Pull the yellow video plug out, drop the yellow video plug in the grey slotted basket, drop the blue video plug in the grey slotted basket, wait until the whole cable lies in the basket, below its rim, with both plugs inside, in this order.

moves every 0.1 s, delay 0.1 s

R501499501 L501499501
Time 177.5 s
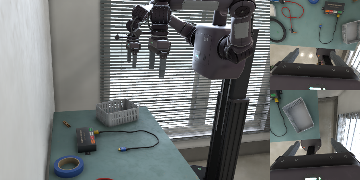C519 R499591615500600500474500597110e533515681 L525569499500600500474500597110e600499507

hold
L502500499
L502500497500501501500
L503501494500502502500
L504501491500502503500
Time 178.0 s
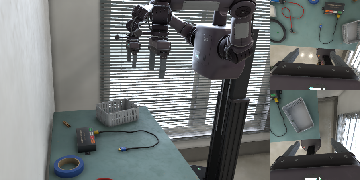C519 R499591615500600500474500597110e533515680 L525569497499600500475499597110e601500506

L504502488500503504500
L504503486501503504500
R501500501 L504504484501504504500
L504505482500504506500e511511486
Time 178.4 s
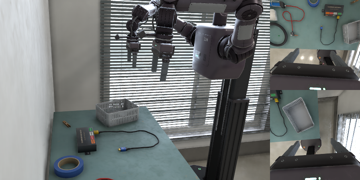C519 R499591615500600500474500597110e533515680 L526571491494600502480497598110e605502502

L506506481500505507500e514515483
L507508481500505507500e515515484
L506510480500505507500e516516484
L505511480500506508500e517519484
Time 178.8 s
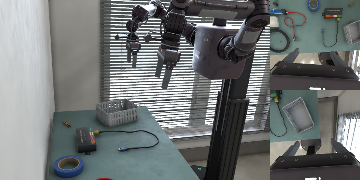C519 R499591615500600500474500597110e533515680 L528574482484599503488495599110e613507495

L505513480500507509500e519522484
L504515481499506510500e520525484
L503517483499506511500
L502519485499507511500
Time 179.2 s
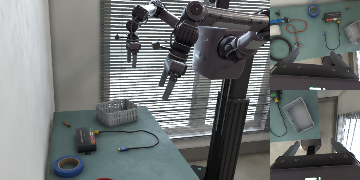C519 R499591615500600500474500597110e533515680 L530581473470595505498494600110e623517488

L501520487498506512500
L499521491498506513500
L496521494498506513500
L494521496498505513500
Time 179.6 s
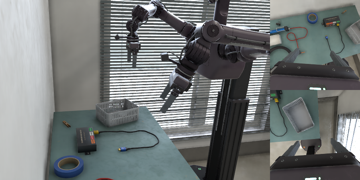C519 R499591615500600500474500597110e533515681 L529591467453588507510497600110e633533482

L492522500498505514500
L489521504497504514500
L487519508497503514500
L485517512497503514500e506547506
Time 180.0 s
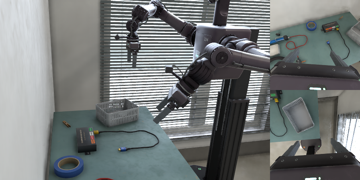C519 R499591615500600500474500597110e533515681 L524601467436577508516504599110e640554481

L482515515496503514500e504549510
L480511518496502514500e499549513
L478508522497501514500e496548516
L477505525498500514500e492547519
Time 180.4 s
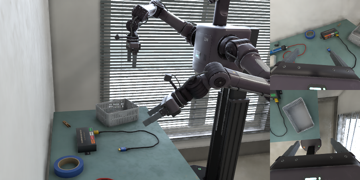C519 R499591615500600500474500597110e533515681 L517607472423564507519512598110e641576485

L476501526498499513500e488546522
L475497528498498513500e484544525
L475496525498496511500e481542528
L476501516498493508500e477538530
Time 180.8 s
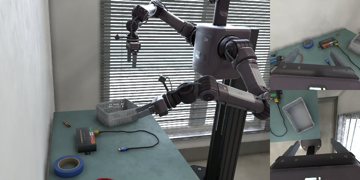C519 R499591615500600500474500597110e533515680 L504608485411545503513519597110e637597495

L476509508498489504500e474534532
L477514507499488500500e472530533
L479514512500489497500e470526533
L481514518501490495500e470522534
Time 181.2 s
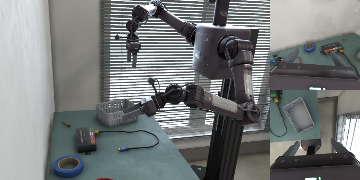C519 R499591615500600500474500597110e533515680 L493612489410542488497521598110e627612509

L482513523502492494500e470517534
L483511523503493493500e469513533
L485509520505491492500e468509532
L487509519508491491500e468505530
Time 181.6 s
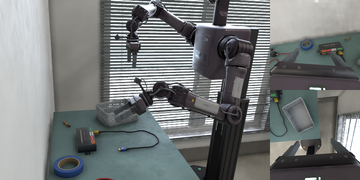C519 R499591615500600500474500597110e533515680 L484618498417551479487518597110e614620524

L490508522509492490500e469501528
L492507526509494489500e471499526
L493505531509496489500e473496524
L495503533509498490500e476495523
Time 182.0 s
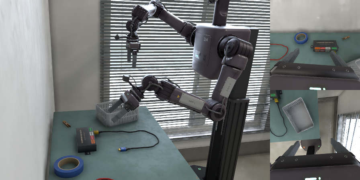C519 R499591615500600500474500597110e533515680 L480622508429567479478507597110e601622537

L497501533509500491500e478494521
L498501533508501491500e480494518
L499499531507502492500
L500498528507502494500
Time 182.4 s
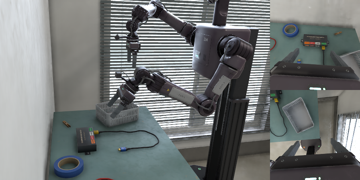C519 R499591615500600500474500597110e533515680 L478623521438577488478498598110e592620547

L500497524506502495500
L501497520504502496500
L501497515503502497500
L502498509502501498500
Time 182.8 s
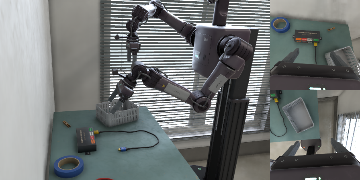C519 R499591615500600500474500597110e533515680 L477622533445583497482491598110e587618553

L502499504501501499500
L501499501
hold
hold
hold
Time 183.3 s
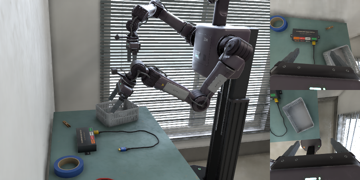C519 R499591615500600500474500597110e533515680 L477622535446584499483490598110e586617554

hold
L502499500
L502498500
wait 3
R507499509e504496507 L497509499500499500460
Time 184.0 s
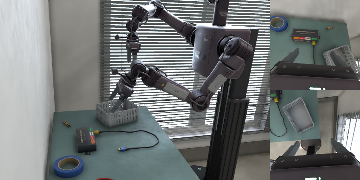C519 R499591615500600500474500597110e533515680 L478621535446584499483490598110e586617554

R513499519e511491517 L491519499500499500460
R519499530e518487526 L488526500500500500460
R522499537e524486531 L485530500
R520499532e523488526 L484531500
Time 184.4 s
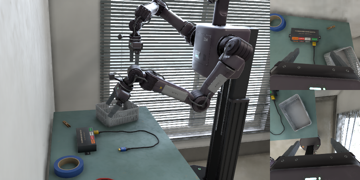C519 R503591623500600500474500597110e538511688 L474629535447584499482490598110e586617553

R515500523e517492517 L484531500500499501460e492496501
R508500511e508496507 L485531498500499501460e492495501
L487531499500500500471
L489528499
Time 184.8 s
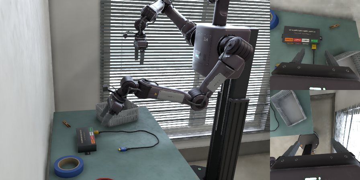C519 R510591634500600500474500597110e546508698 L466643535446584499481490598070e583615553

L492524499
L495520499
L497516500
L499509500
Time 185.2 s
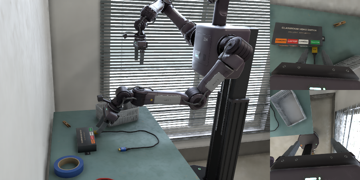C519 R509591633500600500474500597110e546508698 L462654534447585499481490598046e581614552

L500502500
hold
L501499500500499500460
L501499500500499500460
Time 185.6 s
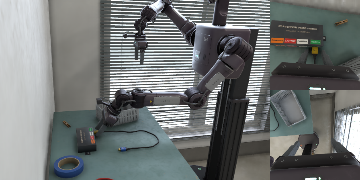C519 R509591633500600500474500597110e546508698 L461658535446584499481490598046e580613552

L501499499500500500460
hold
L502499500500500501467
hold
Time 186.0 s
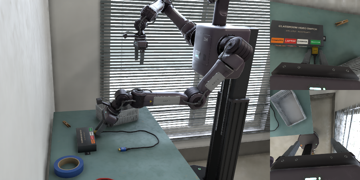C519 R509591633500600500474500597110e546508698 L461658534447585498481490598021e580613552

hold
hold
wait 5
R503498501
hold
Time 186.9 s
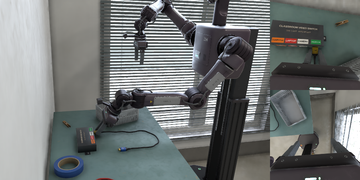C519 R510591633500600500474500597110e546508698 L461658534446584498480490598020e581613552

hold
hold
L505499502
L510499503
L514499504501501499500
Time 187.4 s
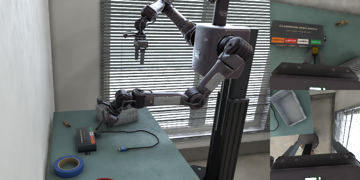C519 R510591633500600500474500597110e546508698 L461658534445584498480490598020e581614552

L517499505
L516499505
L511499502
hold
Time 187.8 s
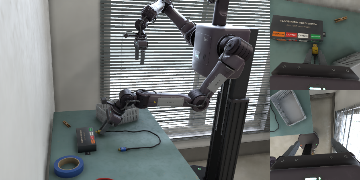C519 R510591634500600500474500597110e547508698 L467657536446584499481489598020e586617554

L501500500
hold
R502499500 L502499500
hold
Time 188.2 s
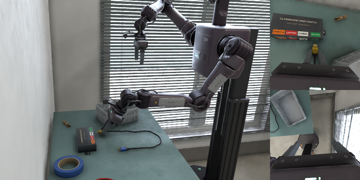C519 R510591633500600500474500597110e546508698 L468658536446584499481489598020e587617554

R502499500
L502494500500499500500
L504486502500498499500
L507474504500496498500
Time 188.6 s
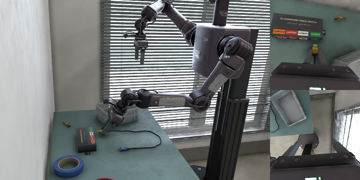C519 R510591634500600500474500597110e546508698 L468657536446584498481489597020e587617554

L510463505500495497500
L512457508500494495500
L513456512500492494500
L513461519500490494500
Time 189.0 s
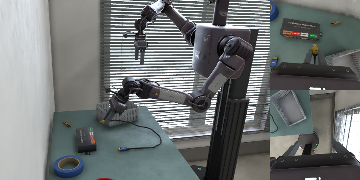C519 R510591634500600500474500597110e546508698 L472642539450587495473490596020e586617552

L515468528500488492500
L516478537501487491500
L516490541502486491500
L515498544502486490500
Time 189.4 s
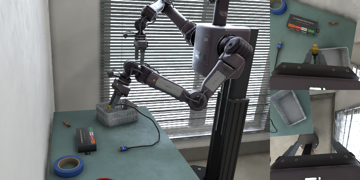C519 R510591634500600500474500597110e546508698 L478628552462592487456494590020e581613546

L514502545502486490500
L513503539502488492500
L510502529502492495500
L507500517502495497500
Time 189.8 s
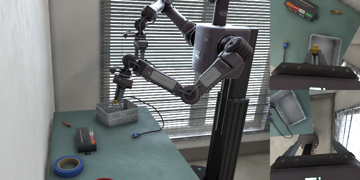C519 R510591634500600500474500597110e546508698 L483629571478596483438499578020e574608550

L504500506
hold
L501499499
hold
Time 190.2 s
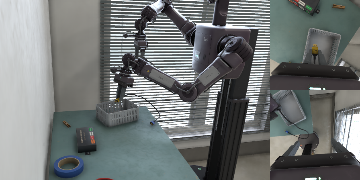C519 R510591634500600500474500597110e546508698 L485630575481597484434500575020e573607552

hold
hold
L500502498502500497500
L498506497504500494500
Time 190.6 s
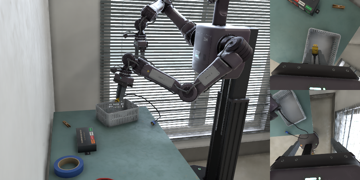C519 R510591634500600500474500597110e546508698 L485629575481597484434500575020e573607552

L496514497505501492500
L496522497505502492500
L496526498504506494500
L495526498501510497500
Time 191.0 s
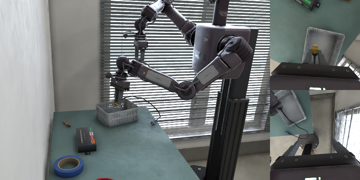C519 R510591634500600500474500597110e546508698 L483636574492599491435502576020e571605557

L495522498499511499500
L496516498499512501500
L496512497499512502500
L495510497499511501500
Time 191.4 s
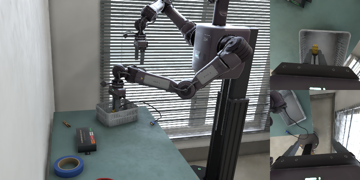C519 R510591634500600500474500597110e546508698 L480646574494599492449504586020e571605560

L495509497499512501500
L495508498499512502500
L496507497499512503500
L496505497499512503500
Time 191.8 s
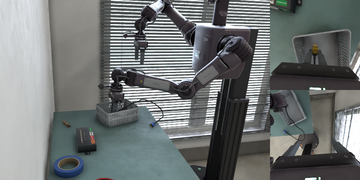C519 R510591634500600500474500597110e546508698 L477651573491599492466504594020e571605560

L495504497499512502500
L495504498499511502500
L496504498499510502500
L498503498500508502500
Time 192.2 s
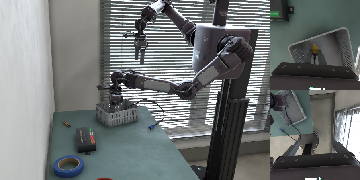C519 R510591634500600500474500597110e546508698 L474653572486599492483505598020e572605560

L499501499500504502500
L500499499500502501500
hold
hold
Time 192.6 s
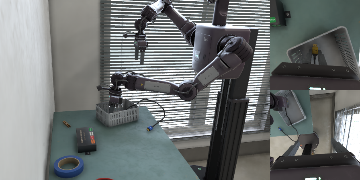C519 R510591634500600500474500597110e546508698 L473655572483598493491505599020e572606559

hold
hold
hold
hold
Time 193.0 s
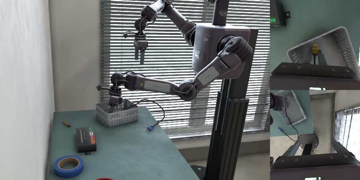C519 R510591634500600500474500597110e546508698 L473654572483598493491505599020e572606559

hold
hold
hold
hold
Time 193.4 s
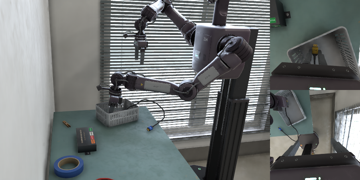C519 R510591634500600500474500597110e546508698 L473654572483598493491505599020e572606559

hold
hold
hold
hold
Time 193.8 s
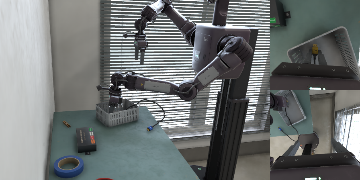C519 R510591634500600500474500597110e546508698 L473654572483598493491505599020e572606559

hold
hold
hold
hold
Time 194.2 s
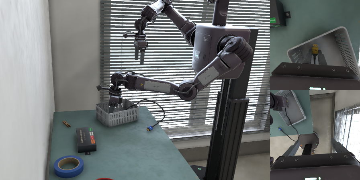C519 R510591634500600500474500597110e546508698 L473654572483598493491505599020e572606559

hold
hold
hold
hold
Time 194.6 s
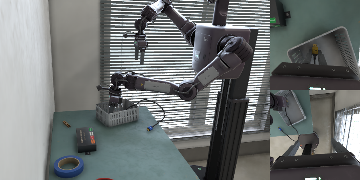C519 R510591634500600500474500597110e546508698 L473654572483598493491505599020e572606559

hold
hold
hold
hold
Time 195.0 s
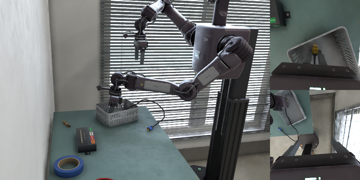C519 R510591634500600500474500597110e546508698 L473654572483598493491505599020e572606559

hold
hold
hold
hold
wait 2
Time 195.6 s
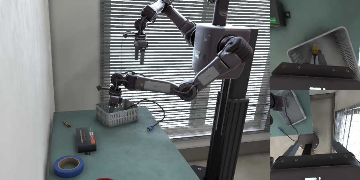C519 R510591634500600500474500597110e546508698 L473654572483598493491505599020e572606559

hold
hold
hold
hold
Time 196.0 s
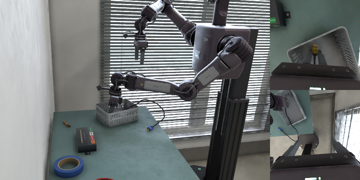C519 R510591634500600500474500597110e546508698 L473654572483598493491505599020e572606559

hold
hold
hold
hold
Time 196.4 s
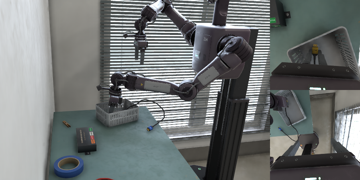C519 R510591634500600500474500597110e546508698 L473654572483598493491505599020e572606559

hold
hold
hold
hold
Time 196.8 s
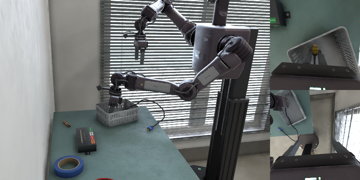C519 R510591634500600500474500597110e546508698 L473654572483598493491505599020e572606559

hold
hold
hold
hold
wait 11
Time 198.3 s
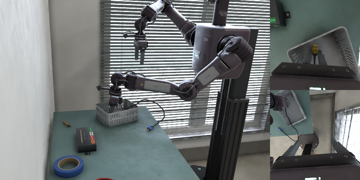C519 R510591634500600500474500597110e546508698 L473654572483598493491505599020e572606559

hold
hold
hold
hold
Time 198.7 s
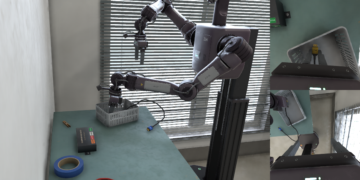C519 R510591634500600500474500597110e546508698 L473654572483598493491505599020e572606559

hold
hold
hold
hold
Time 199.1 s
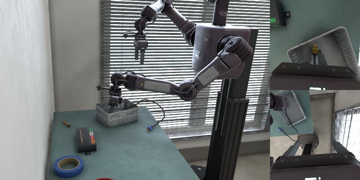C519 R510591634500600500474500597110e546508698 L473654572483598493491505599020e572606559

hold
hold
hold
hold
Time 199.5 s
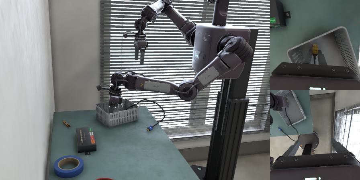C519 R510591634500600500474500597110e546508698 L473654572483598493491505599020e572606559

hold
hold
hold
hold
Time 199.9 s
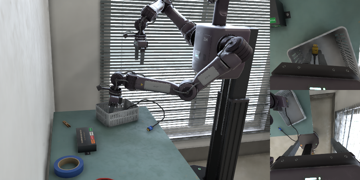C519 R510591634500600500474500597110e546508698 L473654572483598493491505599020e572606559

hold
hold
hold
hold
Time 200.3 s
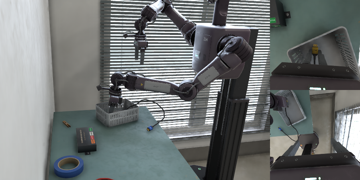C519 R510591634500600500474500597110e546508698 L473654572483598493491505599020e572606559

hold
hold
hold
hold
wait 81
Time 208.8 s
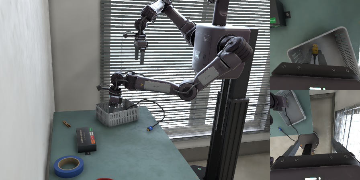C519 R510591634500600500474500597110e546508698 L473654572483598493491505599020e572606559

hold
hold
hold
hold
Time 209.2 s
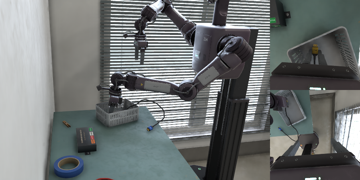C519 R510591634500600500474500597110e546508698 L473654572483598493491505599020e572606559

hold
hold
hold
hold
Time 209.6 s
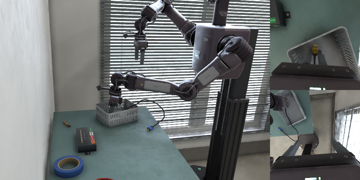C519 R510591634500600500474500597110e546508698 L473654572483598493491505599020e572606559

hold
hold
hold
hold
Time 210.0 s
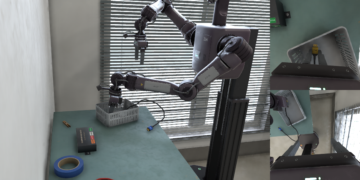C519 R510591634500600500474500597110e546508698 L473654572483598493491505599020e572606559

hold
hold
hold
hold
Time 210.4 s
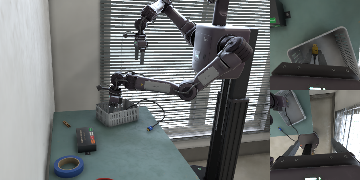C519 R510591634500600500474500597110e546508698 L473654572483598493491505599020e572606559

hold
hold
hold
hold
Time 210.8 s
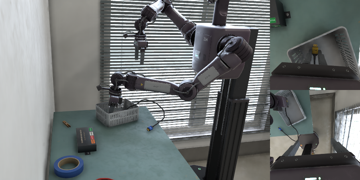C519 R510591634500600500474500597110e546508698 L473654572483598493491505599020e572606559

hold
hold
hold
hold
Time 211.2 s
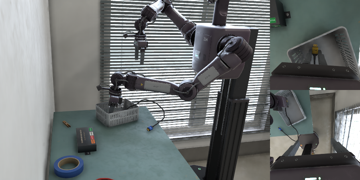C519 R510591634500600500474500597110e546508698 L473654572483598493491505599020e572606559

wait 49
L502499500500500500514
hold
hold
hold
hold
hold
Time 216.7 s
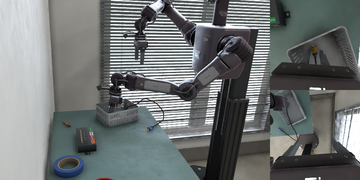C519 R510591634500600500474500597110e546508698 L473654572483598493491505599034e572606559

L501499499
L501492499500498502500
L501483499500496504500
L502472499501495506500
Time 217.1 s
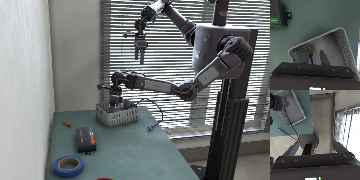C519 R510591634500600500474500597110e546508698 L473652572481598493489505599034e572606559

L502462499501493508500
L502457498500491509500
L502456498500491509500
L501464499500493508500
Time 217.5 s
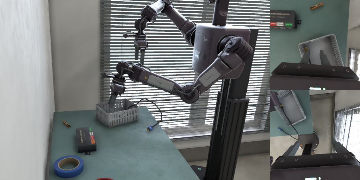C519 R510591634500600500474500597110e546508698 L474635572470595491477502597034e574608556

L501475499500495506500
L501486499500497503500
hold
hold
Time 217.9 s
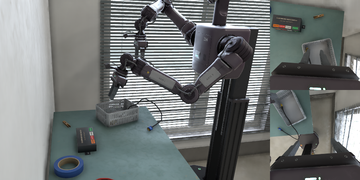C519 R510591634500600500474500597110e546508698 L473626571464593489470500596034e574608553

hold
L506498489500498500500
R502500498500500500460 L511497477500496501500
R504502489500497500460 L516497465500494502500
R506506479500494500460 L520496455500492502500
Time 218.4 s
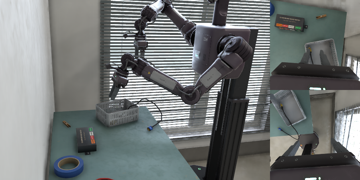C519 R510591634500600500474500597110e546508698 L476626567464592487468500595034e576609551

R508511468500491500500 L522496451499491501500
R510514458500488501460e485497465 L522496451499491501500
R510516455500487501460e485498460 L522496451499491502500
R511515454500486500471e485501459 L522496452499491502500
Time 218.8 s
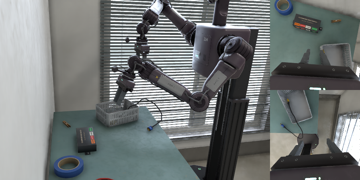C519 R513596620500600500461500592074e541507687 L484624546464591482456500590034e584614540

R512516454500486500500e486503457 L522496452499491501500
R511516455499486500500e489505456 L522496452499491501500
R510516455499486500500e492507456 L522496452498491501500
R511515455499487500500e494508455 L522496453498491502500e515503489
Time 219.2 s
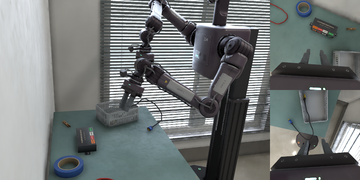C519 R517603600500600501442500582045e536508668 L494622524464590476444500583034e592617532

R511515455500487500500e497510454 L522496453499490502500e514503492
R511517456500487501500e500512454 L522495452499490501500
R510520457499487501500e502514455 L522495452498491501500
R509523459499488500500e504517457 L522495453498491501500
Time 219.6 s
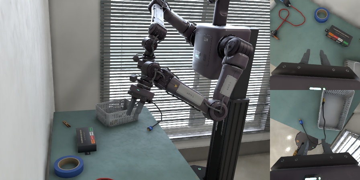C519 R522611579500600501427499568045e534512648 L503621503466589469432500574034e599618527

R509528463499491500500e504521459 L522495454498491501500e508500495
R509533468499493500500e501530464 L521496456498491501500
R507537473499496500500e496540471 L517496465498493501500
R506539479499498501500e496543475 L512497476499495501500
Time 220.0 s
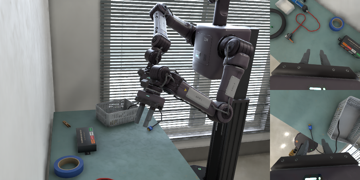C519 R526624561500600501417500556045e536521630 L513619481469587463423500564034e604618525

R505532486e498536482 L506498489
R503522493e499528488 L503498498499499500500
R502511497500500500500
hold
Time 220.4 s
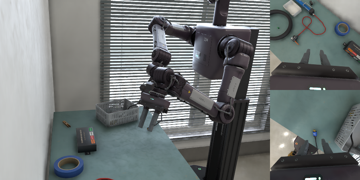C519 R527638554500600500416500555045e535536622 L516619474470587461420500560034e605618523

hold
hold
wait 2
R500500502 L500499502
hold
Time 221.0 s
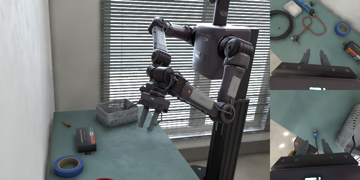C519 R528639553500600501416500555045e535537621 L516619474470587460420500560034e605618523

R500499502 L500499502
hold
hold
R501507501
R500516501e498517498
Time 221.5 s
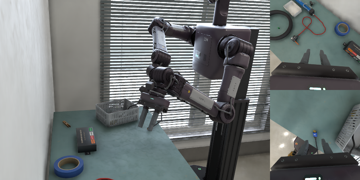C519 R527639554500600500416500555045e535537621 L516619475470587460420500560034e605618523

R500526500499499500500e498527496
R499532500e500530495
R500530501e501530496
R501525501
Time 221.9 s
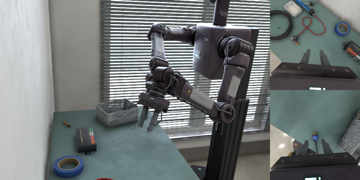C519 R527650553500600500416500554045e534547620 L516619475470587460420500560034e605618523

R501519501
R501515501e502520497
R500507501
R500502502
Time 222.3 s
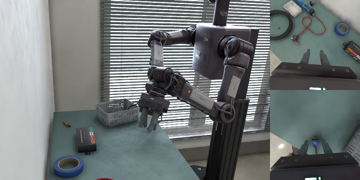C519 R527659553500600500416500554045e534556619 L516619475470587460420500560034e605618523

hold
R501499502500500500460
R502499502500500500460
R501499501500500500460
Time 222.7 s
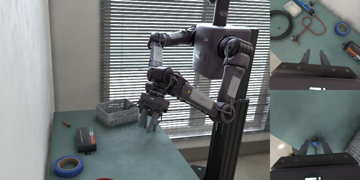C519 R527660553500600500416500554045e534557620 L516619475470587460420500560034e605618523

hold
hold
R501499502500500500467
hold
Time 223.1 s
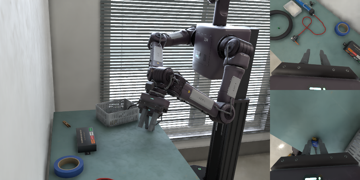C519 R527660553500600500416500554020e534557620 L516619475470587460420500560034e605618523

hold
hold
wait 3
R501489501
R501477501
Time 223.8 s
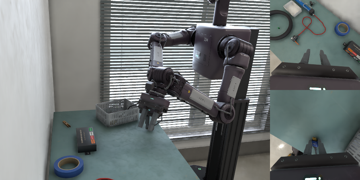C519 R527660553500600500416500554019e534557620 L516619475470587460420500560034e605618523

R501465502
R500456503500499500500
R496454507499495500500
R493458511498491501500e494471515
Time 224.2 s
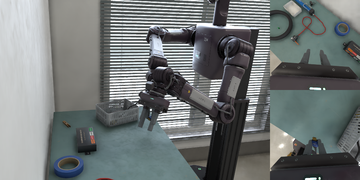C519 R526643554500600499415500553019e532549623 L516619475470587460420500560034e605618523

R489470516498488501500
R487482518498486501500
R489491514498488500500
R492494510498491500500
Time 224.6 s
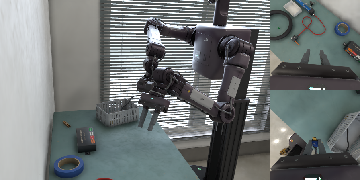C519 R521632560499600496407500536019e528539632 L516619475470587460420500560034e605618523

R496497506
hold
hold
hold
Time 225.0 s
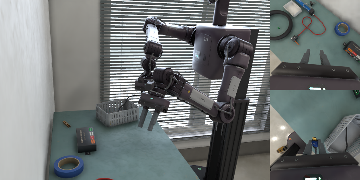C519 R519631562499600494405501531019e527537636 L516619475470587460420500560034e605618523

R497499505500496501500
R493499510499492501500
R488499515497488500500
R485499519497485500500
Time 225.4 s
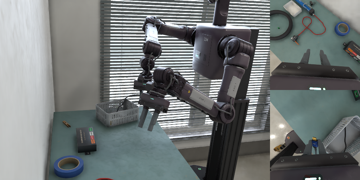C519 R517631564499600493403500522019e526537638 L516619475470587460420500560034e605618523

R484498520497483500500
R484499520496482500500
R483499520496482500500
R481499520496484500500e498495519
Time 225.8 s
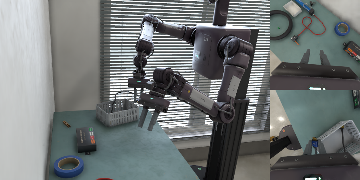C519 R509631572502599488400501496019e524535648 L516619475470587460420500560034e605618523

R470498519494491501500e498497521
R458497517491498502500e497503525
R454498512489505503500e496510523
R457498506489511504500e497511518
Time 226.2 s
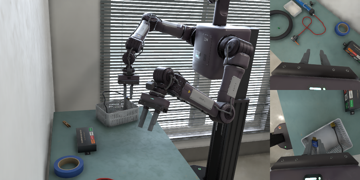C519 R494630580501597477401498486019e523534659 L516619475470587460420500560034e605618523

R468498499492516504500
R479498495495518504500
R483497492496518504500
R483498492496518504500
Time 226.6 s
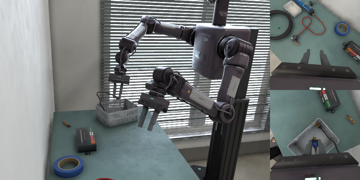C519 R480630579489594468401492510019e522538664 L516619475470587460420500560034e605618523

R483499493496518504500
R482498494497518504500
R483498494497519504500
R483498494497519505500
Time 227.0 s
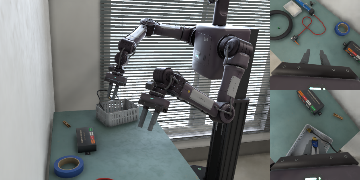C519 R472629575475591468408488538019e521542662 L516619475470587460420500560034e605618523

R484498494497518505500e500504483
R486499495498517504500
R488500498497517502500
R491501500496516500500
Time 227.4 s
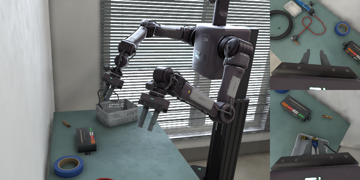C519 R465629573461588474423484562019e521543656 L516619475470587460420500560034e605618523

R493502500496516500500
R494502500496516500500
R494502500496515500500
R494502501496515500500
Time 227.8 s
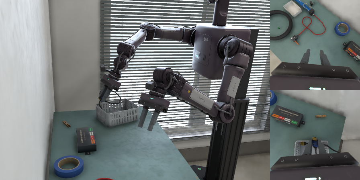C519 R461630572455587479441489580019e521547653 L516619475470587460420500560034e605618523

R493501501496516500500
R494502501496515500500
R498503503495513499500e501505492
R501503505494512499500 Le498499500
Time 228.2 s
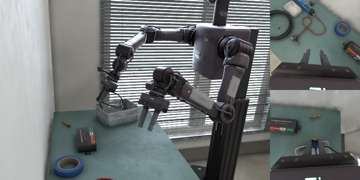C519 R458632572452586484461495592019e522551648 L516619475470587460420500560034e605618523

R505504506493510498500
R507505508491510497500
R507507508491509497500
R506506508491509498500
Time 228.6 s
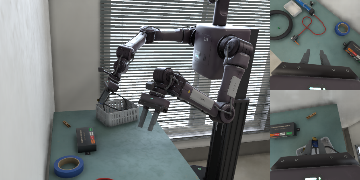C519 R460634574452586482477507597019e521552652 L516619475470587460420500560034e605618523

R507505507491509499500
R508505507491509499500
R507505507491509500500
R506505507491510500500e501517516
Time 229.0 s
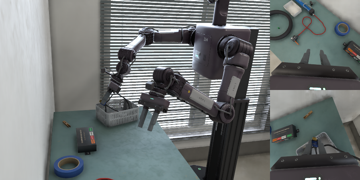C519 R462637577451584477491521597019e520556660 L516619475470587460420500560034e605618523

R505505507492511501500e502522514
R504506507493512502500e503522510
R505506506494512502500e504523507
R505505505494512502500e505523505
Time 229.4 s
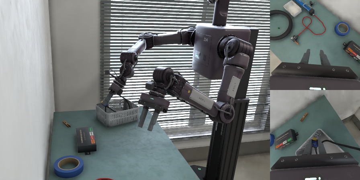C519 R464640580445581477507532594019e521564667 L516619475470587460420500560034e605618523

R504506506494513503500e506524503
R503506506495514503500e506523500
R502505504497515502500e506522491
R501504502500517502500e507523481
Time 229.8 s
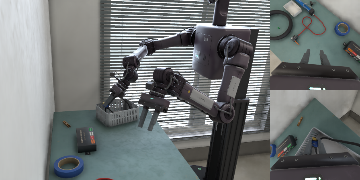C519 R465642582438577483525540588019e524574669 L516619475470587460420500560034e605618523

R499505502501518501500e510526473
R499506502502518501500e511526472
R499505502502518501500e512522471
R499504501502516501500e511517473
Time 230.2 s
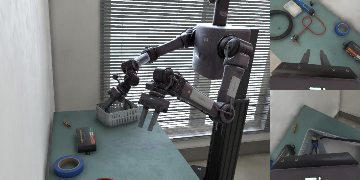C519 R465645582435576502548539579019e528585660 L516619475470587460420500560034e605618523

R500503501501513500500e509511478
R501502502501510500500
hold
hold
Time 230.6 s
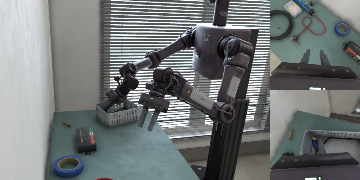C519 R464647583437576515561537570019e532591651 L516619475470587460420500560034e605618523

hold
hold
hold
hold
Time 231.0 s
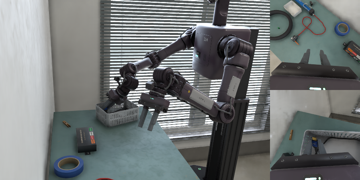C519 R464647583437576515561537570019e532591650 L516619475470587460420500560034e605618523

hold
hold
hold
hold
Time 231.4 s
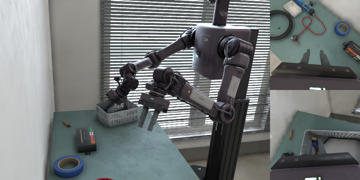C519 R464647583437576515561537570019e532591650 L516619475470587460420500560034e605618523

hold
hold
hold
hold
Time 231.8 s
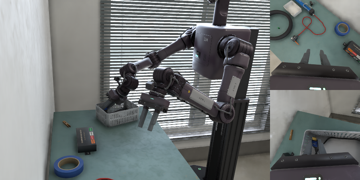C519 R464647583437576515561537570019e532591650 L516619475470587460420500560034e605618523

hold
hold
hold
hold
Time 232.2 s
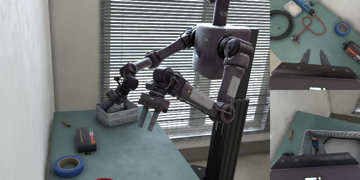C519 R464647583437576515561537570019e532591650 L516619475470587460420500560034e605618523

hold
hold
hold
hold
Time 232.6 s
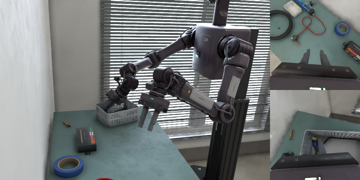C519 R464647583437576515561537570019e532591650 L516619475470587460420500560034e605618523

hold
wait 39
R501499501500501500516
hold
hold
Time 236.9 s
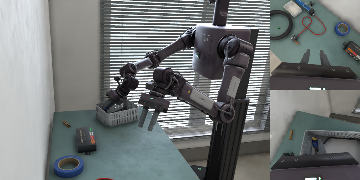C519 R464647583437576515561537570019e532591650 L516619475470587460420500560034e605618523

hold
hold
hold
R503495501
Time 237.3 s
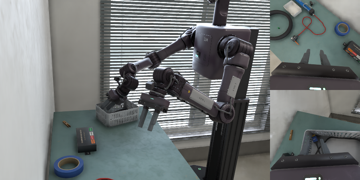C519 R464647582437576515562537570035e532591650 L516619475470587460420500560034e605618523

R508487500e505508501
R513478498e510515500
R516471497499499499500e514519496
R514473498e514518495
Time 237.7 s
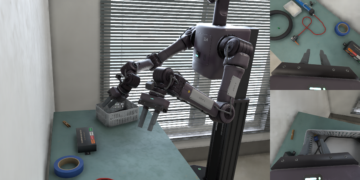C519 R467641582437576515562537570035e535595650 L516619475470587460420500560034e605618523

R507486500e510512500
R502496501e505507505
Re503505506
Re503504506
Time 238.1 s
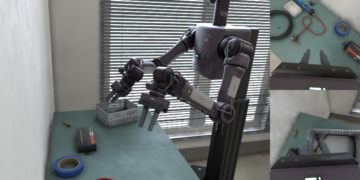C519 R471634581438577514561537570035e540602651 L516619475470587460420500560034e605618523

hold
Re502502505
hold
Re502502504
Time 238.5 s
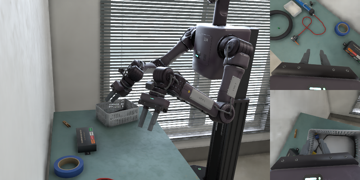C519 R471634581438577514561537570035e541604653 L516619475470587460420500560034e605618523

hold
hold
hold
R503491500499500497540
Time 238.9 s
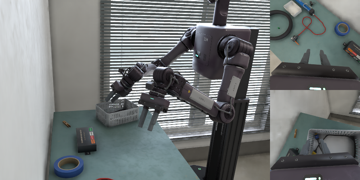C519 R471635581438577514561537570035e542604655 L516619475470587460420500560034e605618523

R508476499498498493500e508506490
R511468498497497489500e510507484
R510467499496496487500
R508469500497496487500 L501498501
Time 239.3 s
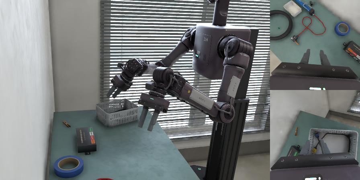C519 R473626580446583510563533570037e545607651 L516619475470587460420500560034e605618523

R507470500498495487500
R507473499498495488500
R506479500499497490500
R504487501500498494500
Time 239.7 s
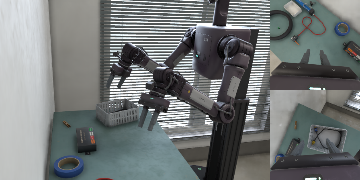C519 R476613579463593503563523574075e548605639 L516619475470587460420500560034e605618523

R502494501
hold
hold
hold
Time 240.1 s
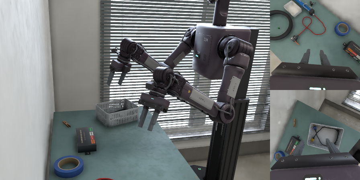C519 R477610579468595502563519575075e547604636 L516619475470587460420500560034e605618523

hold
hold
hold
hold
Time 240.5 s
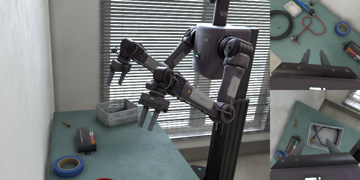C519 R477610579468595502563519575075e547604636 L516619475470587460420500560034e605618523

hold
hold
hold
hold
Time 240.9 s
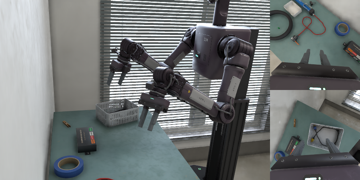C519 R477610579468595502563519575075e547604636 L516619475470587460420500560034e605618523

hold
hold
hold
hold
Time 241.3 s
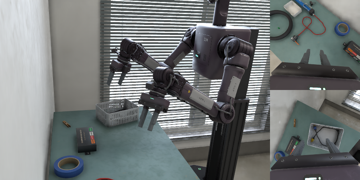C519 R477610579468595502563519575075e547604636 L516619475470587460420500560034e605618523

hold
hold
hold
hold
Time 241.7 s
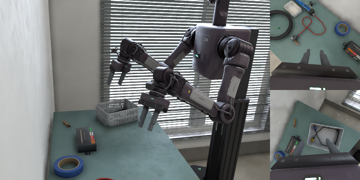C519 R477610579468595502563519575075e547604636 L516619475470587460420500560034e605618523

hold
hold
hold
hold
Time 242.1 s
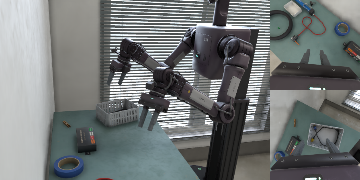C519 R477610579468595502563519575075e547604636 L516619475470587460420500560034e605618523

done
